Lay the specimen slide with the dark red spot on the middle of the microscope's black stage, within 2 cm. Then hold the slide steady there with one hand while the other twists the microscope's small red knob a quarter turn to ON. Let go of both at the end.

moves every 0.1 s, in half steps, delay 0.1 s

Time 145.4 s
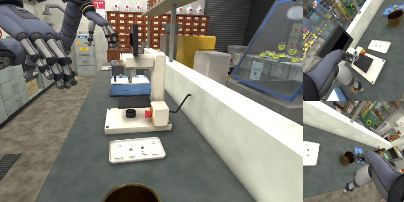C521 R448523340500600500594500465096t515488623i521606624m504606625r487607622l472604602e379486283 L445513455500600500406500535096t515512623i521394624m504394625r487393622l472396602e380522499

hold
R500504500 L500504500
R500514500e500514500 L500514500e500514500
R500528500e500530500 L500528500e502530500
R500542500e500540500 L500540500e500540500
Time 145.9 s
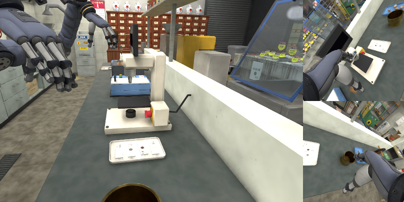C521 R448527341500600500594500465096t515488623i521606624m504606625r487607622l472604602e379490283 L445518455500600500406500535096t515512623i521394624m504394625r487393622l472396602e380526499

R500550500e500544498 L500550500e496546502
R500550500e500546498 L500550500e496546502
R498544500e500544498 L500544500e498544500
R498538500e500540500 L498538498e502540500
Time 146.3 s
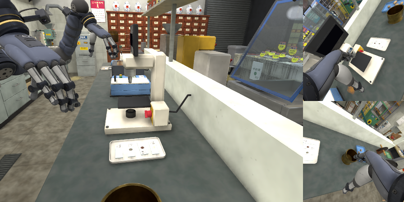C521 R448538341500600500594500465096t515488623i521606624m504606625r487607622l472604602e379499283 L445529455500600500406500535096t515512623i521394624m504394625r487393622l472396602e379536499

R500536498e500538500 L498536498e502538500
R500536498e500538500 L500538500e500538500
R500538500e500538500 L500538500e500538500
R500540500e500538500 L500538500e500538500
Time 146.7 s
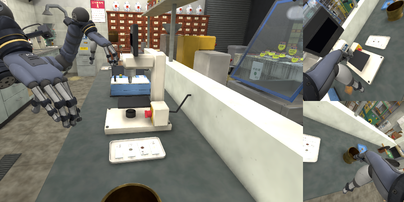C521 R448546340500600500594500465096t515488623i521606624m504606625r487607622l472604602e379508282 L445537455500600500406500535096t515512623i521394624m504394625r487393622l472396602e380544499

R500538500e500538500 L500536500e500538500
R498536500e500538500 L500536500e500538500
R498534500e500536502 L500534500e502536500
R500526500e498534502 L500526500e504532498
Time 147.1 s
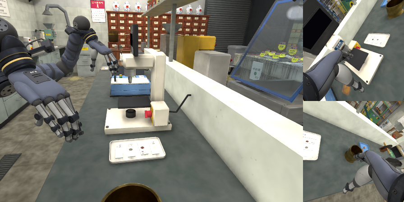C521 R448554340500600500594500465096t515488623i521606624m504606625r487607622l472604602e379516282 L445544455500600500406500535096t515512623i521394624m504394625r487393622l472396602e380552499

R500512500e498520504 L498514500e504518498
hold
hold
hold
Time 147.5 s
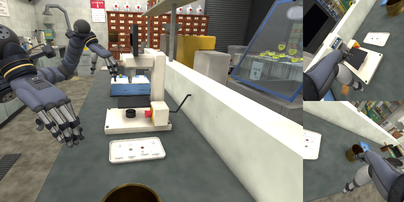C521 R448555341500600500594500465096t515488623i521606624m504606625r487607622l472604602e379519283 L445546455500600500406500535096t515512623i521394624m504394625r487393622l472396602e380555499

hold
hold
L500500500m500503500
Li498500500m500520498r500513502l500503502
Li496500500m500547483r501546492l502524507
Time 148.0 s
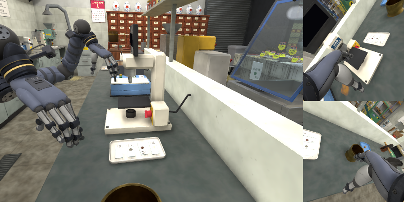C521 R448555341500600500594500465096t515488623i521606624m504606625r487607622l472604602e379519283 L445546456500600500406500535096t515512623i521394624m504401625r487396622l472396603e380555499

Li495500500m502555459r502561468l506556494
Lm502538454r502548450l507560465
Li498500500m502515468r502521458l504537454
Ll501508467
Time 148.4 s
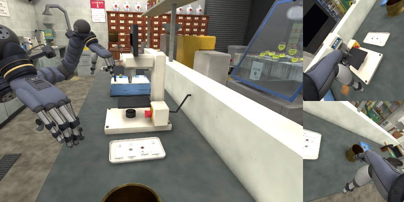C521 R448555341500600500594500465096t515488623i521606624m504606625r487607622l472604602e379519283 L445546456500600500406500535072t515512623i516396624m506456578r490460576l479462574e380555499

Ll500499486
Lm500500499r500499495l501499495
Rt509505502i500504498m500501500
Rt540529500i501512494m500511498r500505499l500501499 Lr500500498
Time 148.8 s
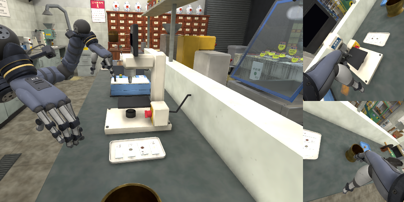C521 R448555341500600500594500465096t517489623i521606624m504606625r487607622l472604602e379519283 L445546455500600500406500535072t515512623i515394624m506457575r490460567l479461560e380555499

Rt558560485i504528483m500526493r498515494l497504497 Lr500500499
Rt547583465i505535474m500534486r497523488l493512491
Rt505586453i505528476m501528485r496526484l490518485
Rt482559465i502513487m501516488r497517488l491516485
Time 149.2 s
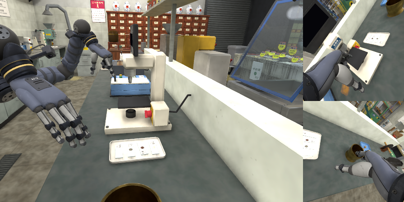C521 R448555341500600500594500465062t580559601i525634607m504638615r485626613l468611598e379519283 L445546455500600500406500535072t515512623i515394624m506457574r490460567l479461560e380555499

Ri501505494m500510491r498514488l495508491
Rt489510494i500503496m500507493r499508492
Rt494503499l499501498 Lt500498500i500501500
L500502496498500498500t500490501i500509501
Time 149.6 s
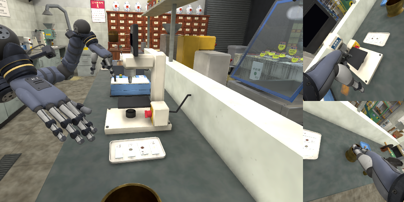C521 R448555341500600500594500465028t557603575i526640601m504652603r482644598l461622586e379519283 L445546455500600500406500535071t515512623i515395624m506457574r490460567l479461560e380555499

Rt499501500i501503496m500501499 L498506492496498496500t500487501i500512501
L497512486490498493500t500487499i500515495
L497518478487496489500t500488493i500514489
Rt501500499 L498526470481494485500t500487485i500514484
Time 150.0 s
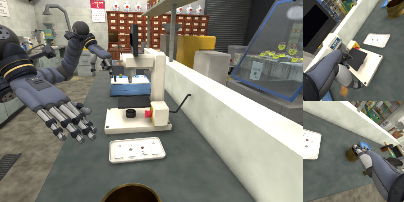C521 R448555341500600500594500465028t556604575i527640601m504653602r482645598l460623585e379519283 L445548452505600494406507533045t515495622i516414620m506457574r490460567l479461560e377558500

Rt500500499 L500532462477492483500t501489485i501511488
L505538454473492480500t501489489i501510494
Rt499500500 L509542450471492480500t501489495i501509498
L515544447471490484500t501493498i501505499
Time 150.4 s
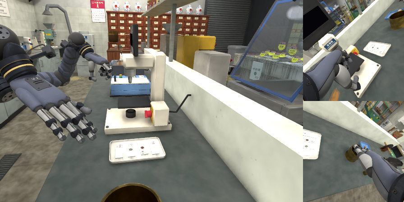C521 R448555341500600500594500465028t556604574i527640601m504653602r482645598l460623585e379519283 L447556442520595476406526524023t516480607i517429608m506457574r490460567l479461560e369568501

L521546441471490486500i500503500
L530548438471490488500
L538548436472488490500i500501500
L546548438476488497500t499501500
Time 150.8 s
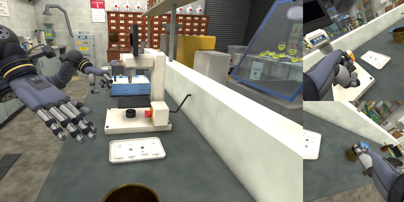C521 R448555341500600500594500465028t555604574i527640601m504653602r482645598l460623585e379519283 L452565430529587460408536512018t517476606i517431608m506457574r490460567l479461560e366572501

L552548439478488501500t500498499i501504498m500500499r500500498l500500499
L557548443484486505500t500499500i500501500m500499500r500500499
L561546447487486509500t500497499i500503499m500500499l500500499
L565546448491486514500t500499501i500498501m500500501r500500501l500500501
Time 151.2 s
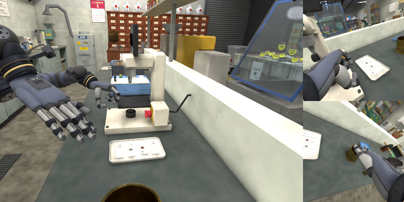C521 R448555341500600500594500465028t555604574i527640601m504653602r482645598l460623585e379519283 L465576415531581450406534496015t517475606i517433607m506456574r490460565l479461559e377562500

L569546450495486516500i500499501l500500501
L571546452499484520500
L573546454503482524500
L571546458507482526500e595406415
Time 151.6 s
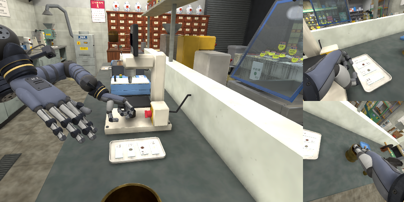C521 R448555341500600500594500465028t555604574i527640601m504653602r482645598l460623585e379519283 L480587404524584452403519485015t517474607i517432608m506457575r490460566l479461560e398542489

L566542462509484525500e583414407
L556534469509486521500
Ri500503496 L541528476507488518500
L527518485505492514500e531468446
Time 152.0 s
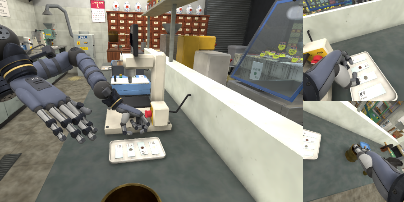C521 R448555340500600500594500465028t555604574i527640601m504653602r482645598l460623585e379519283 L492596397513590459403503475015t517474607i517432608m506457575r490460566l479461560e413529471

L517510491504496508500e518472459
L508504494504498502500e509484478
Le504496492
R500500500
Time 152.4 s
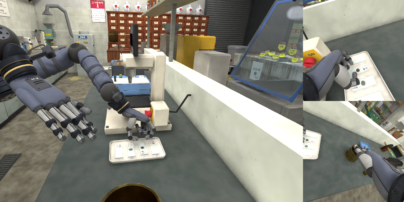C521 R448555340500600500594500465028t555604574i526640601m504653602r482645598l460623585e379518283 L494597396511592461404500473015t517474607i517432608m506457575r490460566l479461560e415525465

hold
hold
L500502500
L500506502
L502514502
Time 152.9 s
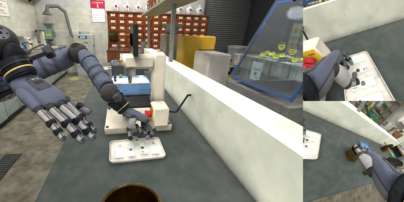C521 R448555340500600500594500465028t555604574i526640601m504653602r482645598l460623585e379519283 L494598396511591461404500474015t517474607i517432608m506457575r490460566l479461560e416525465

L502522500
L500524500
L500520500
L500516500
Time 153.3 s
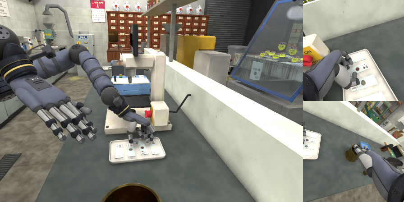C521 R448555340500600500594500465028t555604574i526641601m504653602r482645598l460623585e379519283 L494602396511592461404500473015t517474607i517432608m506457575r490460566l479461560e417527465

L500512500
L500508500
L500506500e500494494
Le500490492
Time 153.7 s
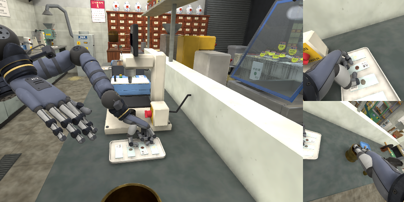C521 R448555340500600500594500465028t555604574i526641601m504653602r482645598l460623585e379519283 L495605396511591461404500473015t517474607i517432608m506457575r490460566l479461560e417527464

hold
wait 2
Lr500499499
Lt500495500i500505500
hold
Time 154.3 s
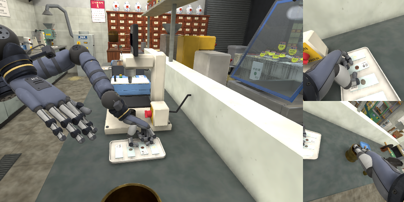C521 R448555340500600500594500465028t555604574i526641601m504653602r482645598l460623585e379519283 L495605396511592461404500474015t517474607i517432608m506457575r490460566l479461560e417527463

Li500505500
Lt500500499i501502499m500500499l500500499
Lt500497498i501504497m500500497r500500498l500500498
Lr500500497l501500497
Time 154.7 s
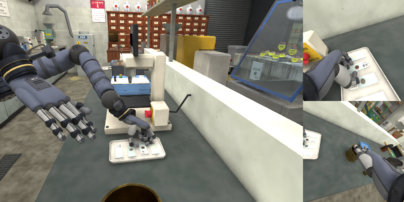C521 R448555340500600500594500465028t555604574i526641601m504653602r482645598l460623585e379519283 L495605396511592461404500474012t518473607i518435608m506457574r490459565l478461559e417527463

Lt500495498i501505498m500500497r500500497
Lt500496498m500500497r500500497l501499497
Lm500500497r500500497
Li500505498m500500497l500500498
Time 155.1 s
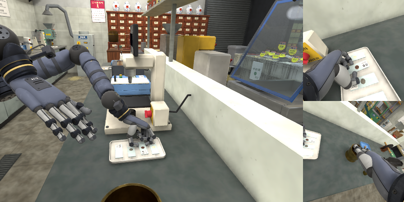C521 R448555340500600500594500465028t555604574i526641601m504653602r482645598l460623585e379519283 L494605396511592461404500474012t518472606i518434608m506456569r490459561l479460555e417527463

Lm500500497r500500497l500500498
L500500500
Lm500500497r500499498l500499498
L500496500t500498499i501504499m500499499
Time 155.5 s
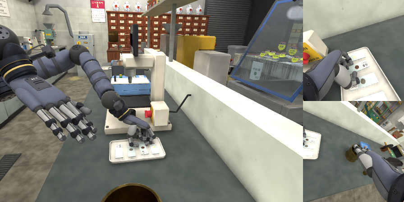C521 R448555340500600500594500465028t555604574i526641600m504653602r482645598l460623585e379519283 L494605396511592461404500474012t518472607i517434608m506456567r490459559l479460554e417527463

L500490500r500499501l500499500
L500482500m500500502l500500501
L500474500
L500470500t499498499r500500501l501501501
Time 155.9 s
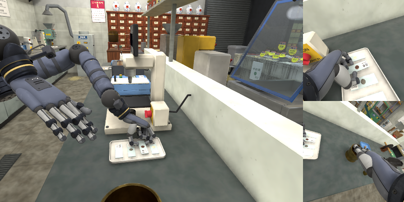C521 R448555340500600500594500465028t555604574i526641600m504653602r482645598l460623585e379519283 L494602396511591461404500473012t518472607i518435608m506456567r490458559l478459553e416525464

L500470500
L500476500
L500486500
hold
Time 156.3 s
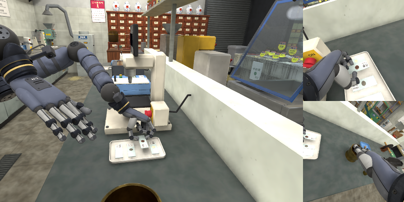C521 R448555340500600500594500465028t555604574i526641600m504653602r482645598l460623585e379519283 L494597396511591461404500473012t517472607i518435609m506456567r490459560l479460554e415523464

L500498498
hold
hold
R500502506500496500500 L492490504498502500500
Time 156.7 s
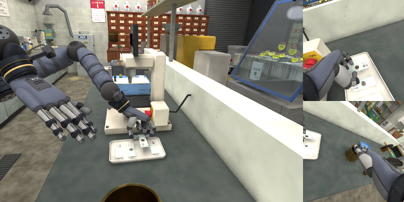C521 R448555340500600500594500465028t555604574i526641600m504653602r482645598l460623585e379519283 L495596396511591461404500473012t517472607i518435609m506456567r490458560l479460554e415523464

R501506512500492498500 L481480509496504500500
R501508522502488496500 L469466520494506500500
R502512532502482496500 L458454530492508498500
R503518544502476494500 L446446541490512497500
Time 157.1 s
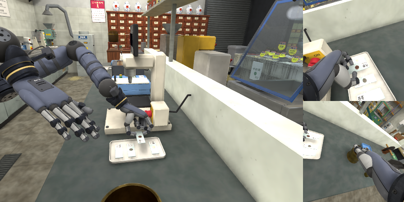C521 R449557345502600501596499474028t555604574i526641600m504653602r482645598l460623585e380520283 L488589400510590457403500478012t517472607i518435609m506456567r490458560l479460554e408523474

R507522552504472492500 L439444555490514497500
R507524556504468492500 L438448565490514497500
R507524558504468492500 L440456571492514498500t500497499i500504498
R509526561505468490500 L446464575494514498500
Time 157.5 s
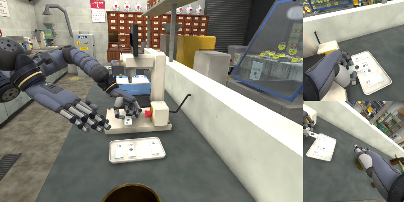C521 R450561356506600504600494494028t555604574i526641600m504653602r482645598l460623585e383525285 L477579411508586450401501486012t517472607i518435609m506456567r490458560l479460554e390539493

R510526563507468490500 L449472579496514500500i501505498m500500499r499500499
R510528563507468490500 L453480585496516500500t501496498l500499499e455656511
R510528563507468488500 L459484592498516500500m500499498r500499498
R510528565507468486500i500503496 L468492598502516500500l500499498
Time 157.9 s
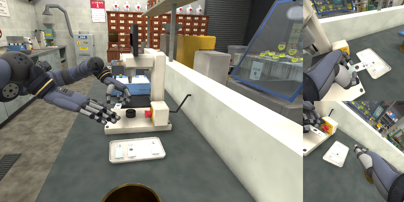C521 R453568372512599511597485521029t555604574i526641600m504653602r482645598l460623585e387531288 L465572431504584446400503498013t518473607i518435608m506456566r490458559l478459553e380572497

R510528567507468486500 L480496597506516498500
R512530569507470488500 L505502588508518500500
R512530573507470486500 L528506572512518503500
R510530575507470486500 L550510543514518503500
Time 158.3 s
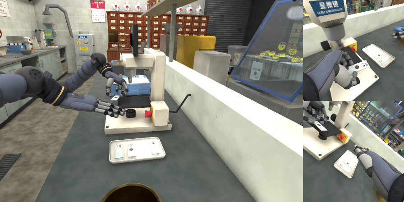C521 R456574388518596519587475542029t555604574i526641600m504653602r482645598l460623585e391539295 L465573450497587450401503512013t518472607i518435608m506455565r490458558l478459552e378576496

R510530575505470486500 L561512517514516501500
R510532577505470484500 L560510497512510501500
R508532577507472484500 L551510489510506501500
R506528572507474484500 L533510488506502500500
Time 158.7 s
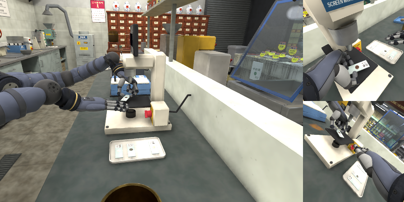C521 R458581405523593528572464559029t555604574i526641600m504653602r482645598l460623585e394547305 L477575451491591459402500521013t518472607i518435608m506455565r490458558l478459552e384556497

R506526568505476486500 L519512491504500500500
R505522560505480488500 L508512494m500500499
R505518550503484490500 L502510498t499498499i500503498m500501500l500500501
R504514534502488492500 L500508498m500501502r500501501l500501502
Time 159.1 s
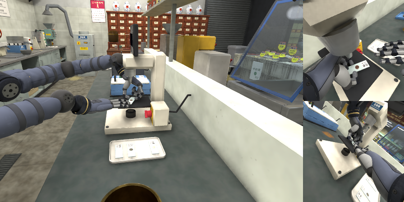C521 R459586417526590534560457568029t555604574i526641600m504653602r482645598l460623585e395552315 L480578450491591461402500522013t518472607i518435608m506455565r490458558l478459552e385551497

R501508522502492494500 Lr500501502
R499504512 L498502498t500498499m500500502
R500504506500498500500
R500502504 L500500500
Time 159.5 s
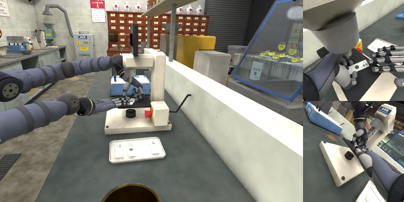C521 R460588422528589536555455571029t555604574i526641600m504653602r482645598l460623585e395554318 L479578450491591460402500521012t518472607i517434608m506456567r490459560l478460554e385552497

hold
hold
hold
R502502502502500500500 Lt500499500i500502500
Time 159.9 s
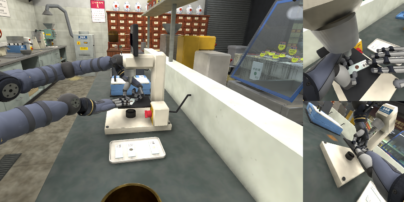C521 R460588423527589536554455571029t555604574i526641600m504653602r482645598l460623585e395554318 L480579450491591460402500521013t518473607i517435608m506456567r490459560l478460554e385551497

R504504506504502502500 Lt501500500i500501500
R505506512506502504500 Lt500502500i500498500
R505506514506502506500 Lt500503501i500497500
R503508512506502506500 L500498500t499503500
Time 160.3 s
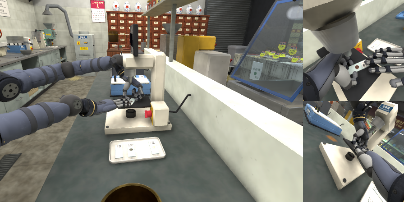C521 R461589425525589539557454569029t555604574i526641600m504653602r482645598l460623585e395556321 L480579450491591461402500521015t518474607i517433608m506456567r490459560l478460554e385551497

R502508508 L498496500i499498500
R502510502 L498492500m500500501r500500501l500500501
R502510500 L496488502i500499500m500500504r500501503l500500502
R500508500 L489488509502500498500m500500505r500502503l500500503
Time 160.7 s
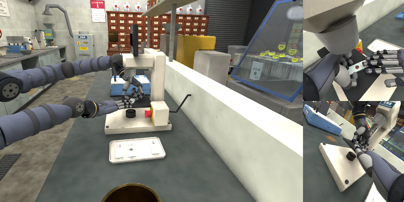C521 R461591426524588540558454568029t555604574i526641600m504654601r482645598l460623585e395557322 L479577451491592461402500521018t518476607i517431608m506456570r490459562l478460556e385552497

R498506500 L479490515506500498500t499499500m500500505r500501503l500500502
Ri501502497 L465488524512502497500l500500502
L450486529518504497500r500500502e486562501
Ri501502497m500499502 L436480528524502497500r500500502l501501502e486554499
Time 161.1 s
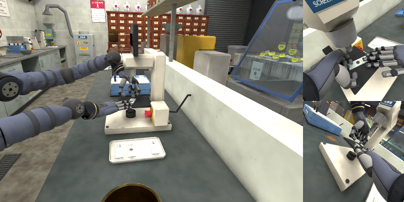C521 R461592426524588540557453567030t555604574i526642599m504655600r482645597l460623585e395558322 L470574456493595471403500523017t517475607i517431608m506456574r490460564l478460558e383564497

Ri501502496m500498502 L429474524530502498500l501501502
Ri501502496m500498503 L429466508534502500500
Ri501502496m500499502 L436464490536502502500
Ri501502495m500498503 L450462471538504504500
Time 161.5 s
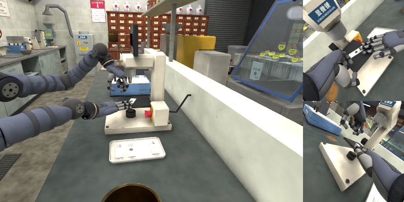C521 R461592426524588540557454567030t555604574i527642598m504655601r482645597l460623585e395558322 L456567458494600495403495523017t517475607i517431608m506456574r490460566l479461560e381568497

L462462458538504506500
Ri500501497 L475468448538502508500
Ri500500501 L487472441537502510500
Ri499498504 L499478440535502512500
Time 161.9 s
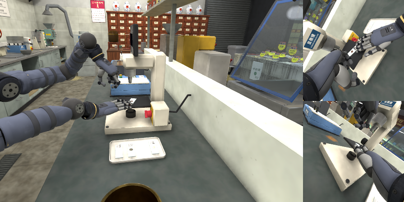C521 R461592426524588540557453567031t555604574i527644595m504655601r482645597l460623585e395558322 L451561449489597521404484522017t517475607i517431608m506456574r490460566l479461560e385547497

Ri500499502r500499501 L510482438533502512500
Rm500498502 L519490441533502512500e542380438
L527496443535504512500e550396423
Rm500497502 L537504446533504512500
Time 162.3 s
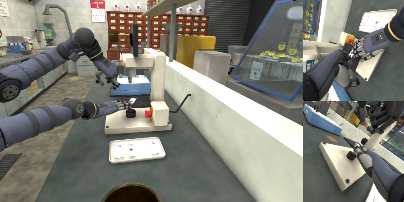C521 R461592426524588540557453567030t555604574i527643597m504654602r482645598l460623585e395558322 L455558436480585549407468517017t517475607i517431608m506456574r490460566l479461560e394520484

Rm500497502 L545510450533504514500
Rm500498500 L553518457533504514500
Rm500499499 L558524461533504514500
Rm500500498 L564530468531504514500
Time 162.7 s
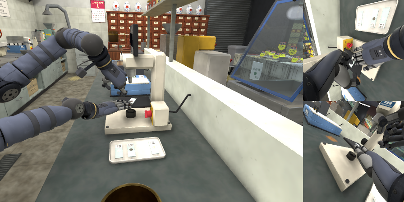C521 R461592426524588540557453567030t555604574i527643597m504654601r482645598l460623585e395558322 L465561428474569567411456510017t517475607i517431608m506456574r490460566l479461560e407507461

Rm500498500r500500499 L566534474531506514500
Rm500497501 L565536482529506514500
Rm500498501r500500501 L561536489525506511500e554544435
Rr500499502 L548530495520504509500e548562465
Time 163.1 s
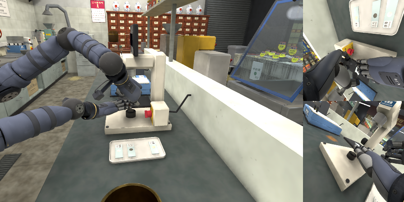C521 R461592426524588540557454568030t555604574i527643597m505653599r482646597l460623585e395558322 L481569424470548582417444502017t517475607i517431608m506456574r490460566l479461560e420512441

Rm500499502r500499501 L536524500514504507500e537558482
Rm500499503r500500499 L522514499508502504500e525544491
Rr500499501 L510508501504500502500e512524497
Rm500498503 Le504510500
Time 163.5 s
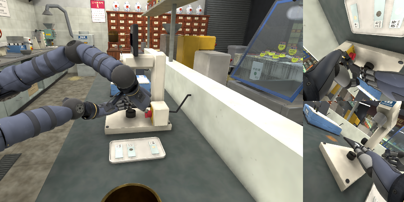C521 R461592426524588540557454568030t555604574i527643597m505654600r482645597l460623585e395558322 L485571424469542585419442499017t517475607i517431608m506456574r490460566l479461560e426522438

hold
Rm499497504 L500500500
hold
Rm500496505 Lt501500500
Rm500497504 Lt513494502i499493503m500500507r500500502
Rm500497504 Lt536477500i500469509m498490532r499500516l500501506
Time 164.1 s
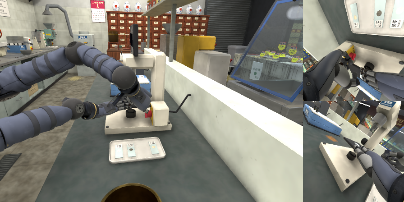C521 R461592426524588540557453567030t555604574i527643597m504653601r482645597l460623585e395558322 L485571424469542585419442499017t518475607i517431608m506456574r490460566l479461560e426522438

Rm500497504 Lt546458489i504443501m497447551r496474548l496492530
Lt536445475i508443490m498403528r493423546l487458543
Rm500497504 Lt508444467i509459480m500404493r493403516l479424522
Lt491460473i506485489r496427487l485427495
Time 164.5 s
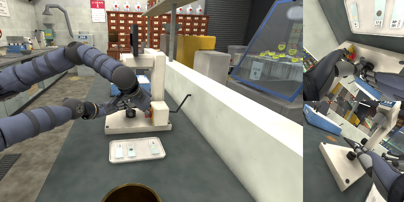C521 R461592426524588540557453567030t555604574i527643597m504654601r482645597l460623585e395558322 L485571424469542585419442499035t571417587i523364604m504371621r484391619l464421605e426522438

Lt495482484i503493493m500486490r499469483l494463487
Rm500498503 L512502499500502498500t495496499i502502502m497499499r497479485l500490492
Lt495508512i502512511m497546513r498508503l501505504
R506504500500500502500m500499502 L514504497t486515519i503520516m497590489r501561500l507542514
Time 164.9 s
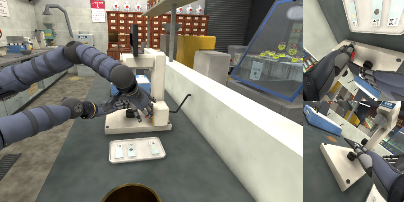C521 R460591426524588540557453568030t555604574i527643597m504654602r482645598l460623585e394558322 L483571425468542585419441499023t562399574i527360601m507363616r487377615l459383591e426522439

R504504500 Lt477519517i502522516m500589452r503585464l516576493
Rm500497503 Lt478515509i501515509m504549439r505567441l516569461
R498502500m499498502 L498498500i500508505m502511463r502524448l517533453
Rm499497503 L500500500i500507503m499501490r501502480l506505474
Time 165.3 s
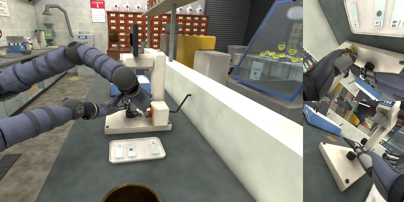C521 R461591426524588541557453567030t555604574i527643597m505653603r482645598l460623585e395558322 L485571424469542585419442499000t535420594i529385619m506460568r490463566l478463565e426522438

R500504500m499498502 Lt498502500m500499496r500500496l500500493
Rm500498501 Lr500500498l500500497
R500506498498500500500 L500504506m500499497r500499496l500499496
R500506498496500500500m500499500 L501508512
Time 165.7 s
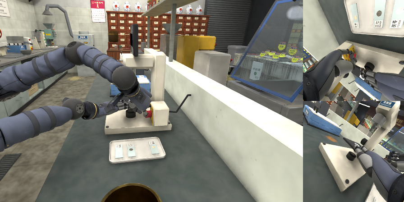C521 R461591426525588541557453567029t555604574i527643597m504653603r482645598l460623585e395558322 L485572425469542585419442499000t533421594i529390621m506459564r490463560l478463556e426522439

R502506498494500498500m500499500 L501512520
Rm499499500 L501514524
R500506500m499499499 L499514520
Rm499500498 L499512514
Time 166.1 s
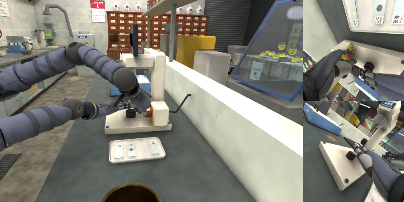C521 R461592426527588539556453568030t555604574i527643597m504653603r482645598l460623585e395558322 L485574429469542585419442499000t533421594i529390621m506460564r490462559l478462555e425523442

Rm500501497 L499512512
Rm500502496 L499512510
Rm500502495 L497512512
L497512512
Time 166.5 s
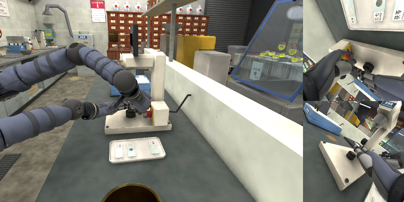C521 R461592426526588539556453568030t555604574i527643597m504655601r482645598l460623585e395558322 L485576431470542585419442500000t533421594i529390621m506460564r490462559l478462555e425524444

Rm499503494 L499510512i499501501
Rm500500499 L499508512
Rm500499502 L497506512
Rm500498504 L497502512
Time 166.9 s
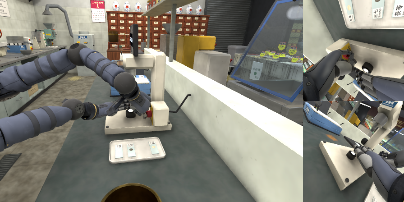C521 R461592426526588539556453568031t555604574i527644597m504657596r482645597l460623585e395558322 L484578433469542585419442500000t533421594i529390622m506460564r490462559l478462555e425524446

Rm500498504 L499500512i499500500
Rm500498504 L499498510i500499499
Rm500499502 L499498510
Rm500498503 L500496508i499501500
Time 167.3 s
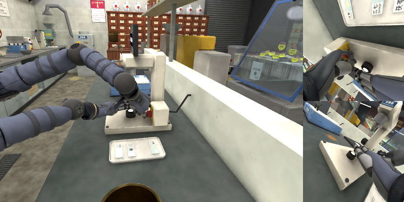C521 R461592426526588539556453568031t555604574i527644597m504656600r482645597l460623585e395558322 L484578435470542585419442500000t533421594i530389621m506460564r490462559l478462555e424524448

Rm500499501 Li498502501
Rr500499502 L500498504i497502501
Rm500497503 Li496503501
Rr500499501 Li495503501
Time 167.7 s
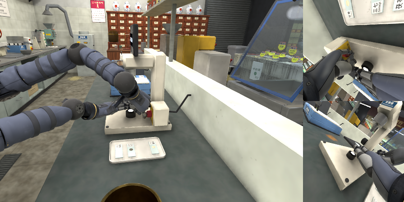C521 R461592426526588539556453568030t555604574i527644597m504655601r482645597l460623585e395558322 L484578435470542585419442500000t533421594i531388620m506460564r490462559l478462555e424524448

Rm500498501 Li495503502
Rm500497502r500500499 L500500500i495503502
Rm500499500 L500500496i495504502
R500502500 L503502488i495504502
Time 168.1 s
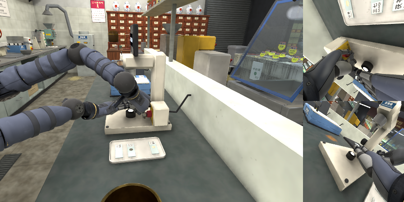C521 R461592426527588539556453568030t555604574i527644597m504653603r482643600l460623585e395558322 L484578435470542585419441500000t533421594i530389621m506460564r490462559l478462555e424524448

R498498498m501499499 L503502480
R496492498m501500498r500502497 L502498472i497503501
R492486494m501501497 L500494466i500501500
R483482479m500502495r500503496 L498480460i503498499
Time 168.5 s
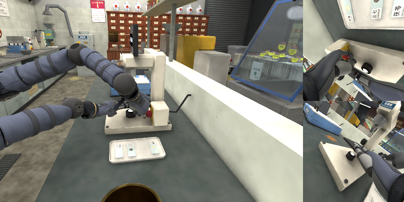C521 R461590426526588539556453568029t555604574i527644597m505651605r483642601l460623585e395556321 L484578431469542585419442499000t533421594i525393623m506460564r490462559l478462555e425524443

R470480464m500504495 L495466456
R457480447e498496428 L495452456e505498478
R449482439m500500501 L494446462i501499499e511516487
R450486437 L495456474e510520493
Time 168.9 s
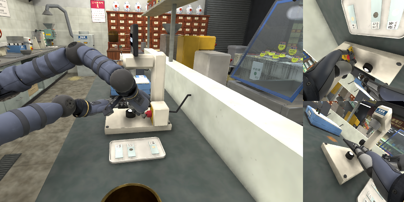C521 R452586415526588539556453568031t555604574i527644597m505655600r483642601l460623585e394555306 L483569420469542585419442500000t533421594i528391622m506460564r490462559l478462555e427524438

R451490443 L497472484e508516492
R462490456 L498484494e504510496
R476494473
R489498487498500500500
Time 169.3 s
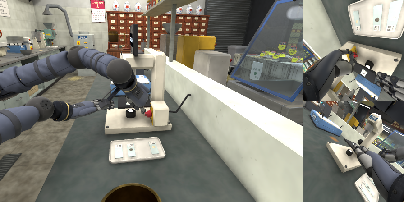C521 R445584405526588539556453568030t555604574i527644597m505654602r483642601l460623585e392555294 L483565418469542585419442500000t533421594i529390621m506460564r490462559l478462555e428526437

hold
hold
hold
hold
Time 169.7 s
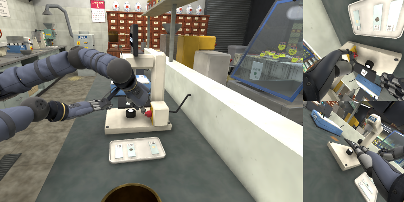C521 R444584405526589538556454569030t555604574i527644597m505654602r483642601l460623585e392555293 L483565418469542585419442499000t533421594i529390621m506460564r490462559l478462555e428526437

hold
hold
hold
hold
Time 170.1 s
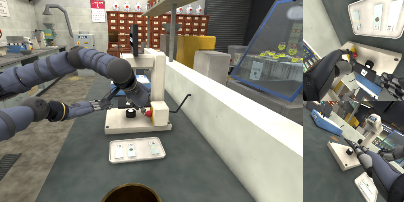C521 R444584405526589538556454569030t555604574i527644597m505654602r483642601l460623585e392555293 L483565418469542585419442499000t533421594i529390621m506460564r490462559l478462555e428526437

hold
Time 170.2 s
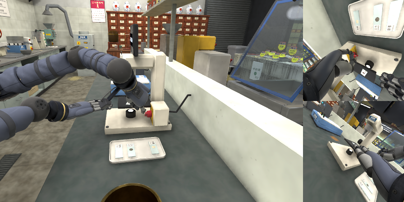C521 R444584405526589538556454569030t555604574i527644597m505654602r483642601l460623585e392555293 L483565418469542585419442499000t533421594i529390621m506460564r490462559l478462555e428526437

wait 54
Rr499503496
hold
hold
hold
Rr500503496
hold
hold
hold
hold
hold
hold
hold
hold
hold
hold
hold
hold
hold
hold
hold
hold
hold
hold
hold
hold
hold
hold
hold
hold
hold
hold
hold
hold
hold
hold
hold
hold
hold
hold
Rr500503496
hold
hold
hold
Rr500502497
Rr500502498
Rr500503496
Rr500502497
Rr499502497
Rr499502498
Rr499503496
Rr500502497
hold
Rr500499501
hold
Rr500499501
hold
hold
hold
hold
hold
hold
hold
hold
hold
hold
hold
hold
hold
hold
hold
hold
hold
hold
hold
hold
hold
hold
hold
hold
hold
hold
hold
hold
hold
hold
hold
hold
hold
hold
hold
hold
hold
done
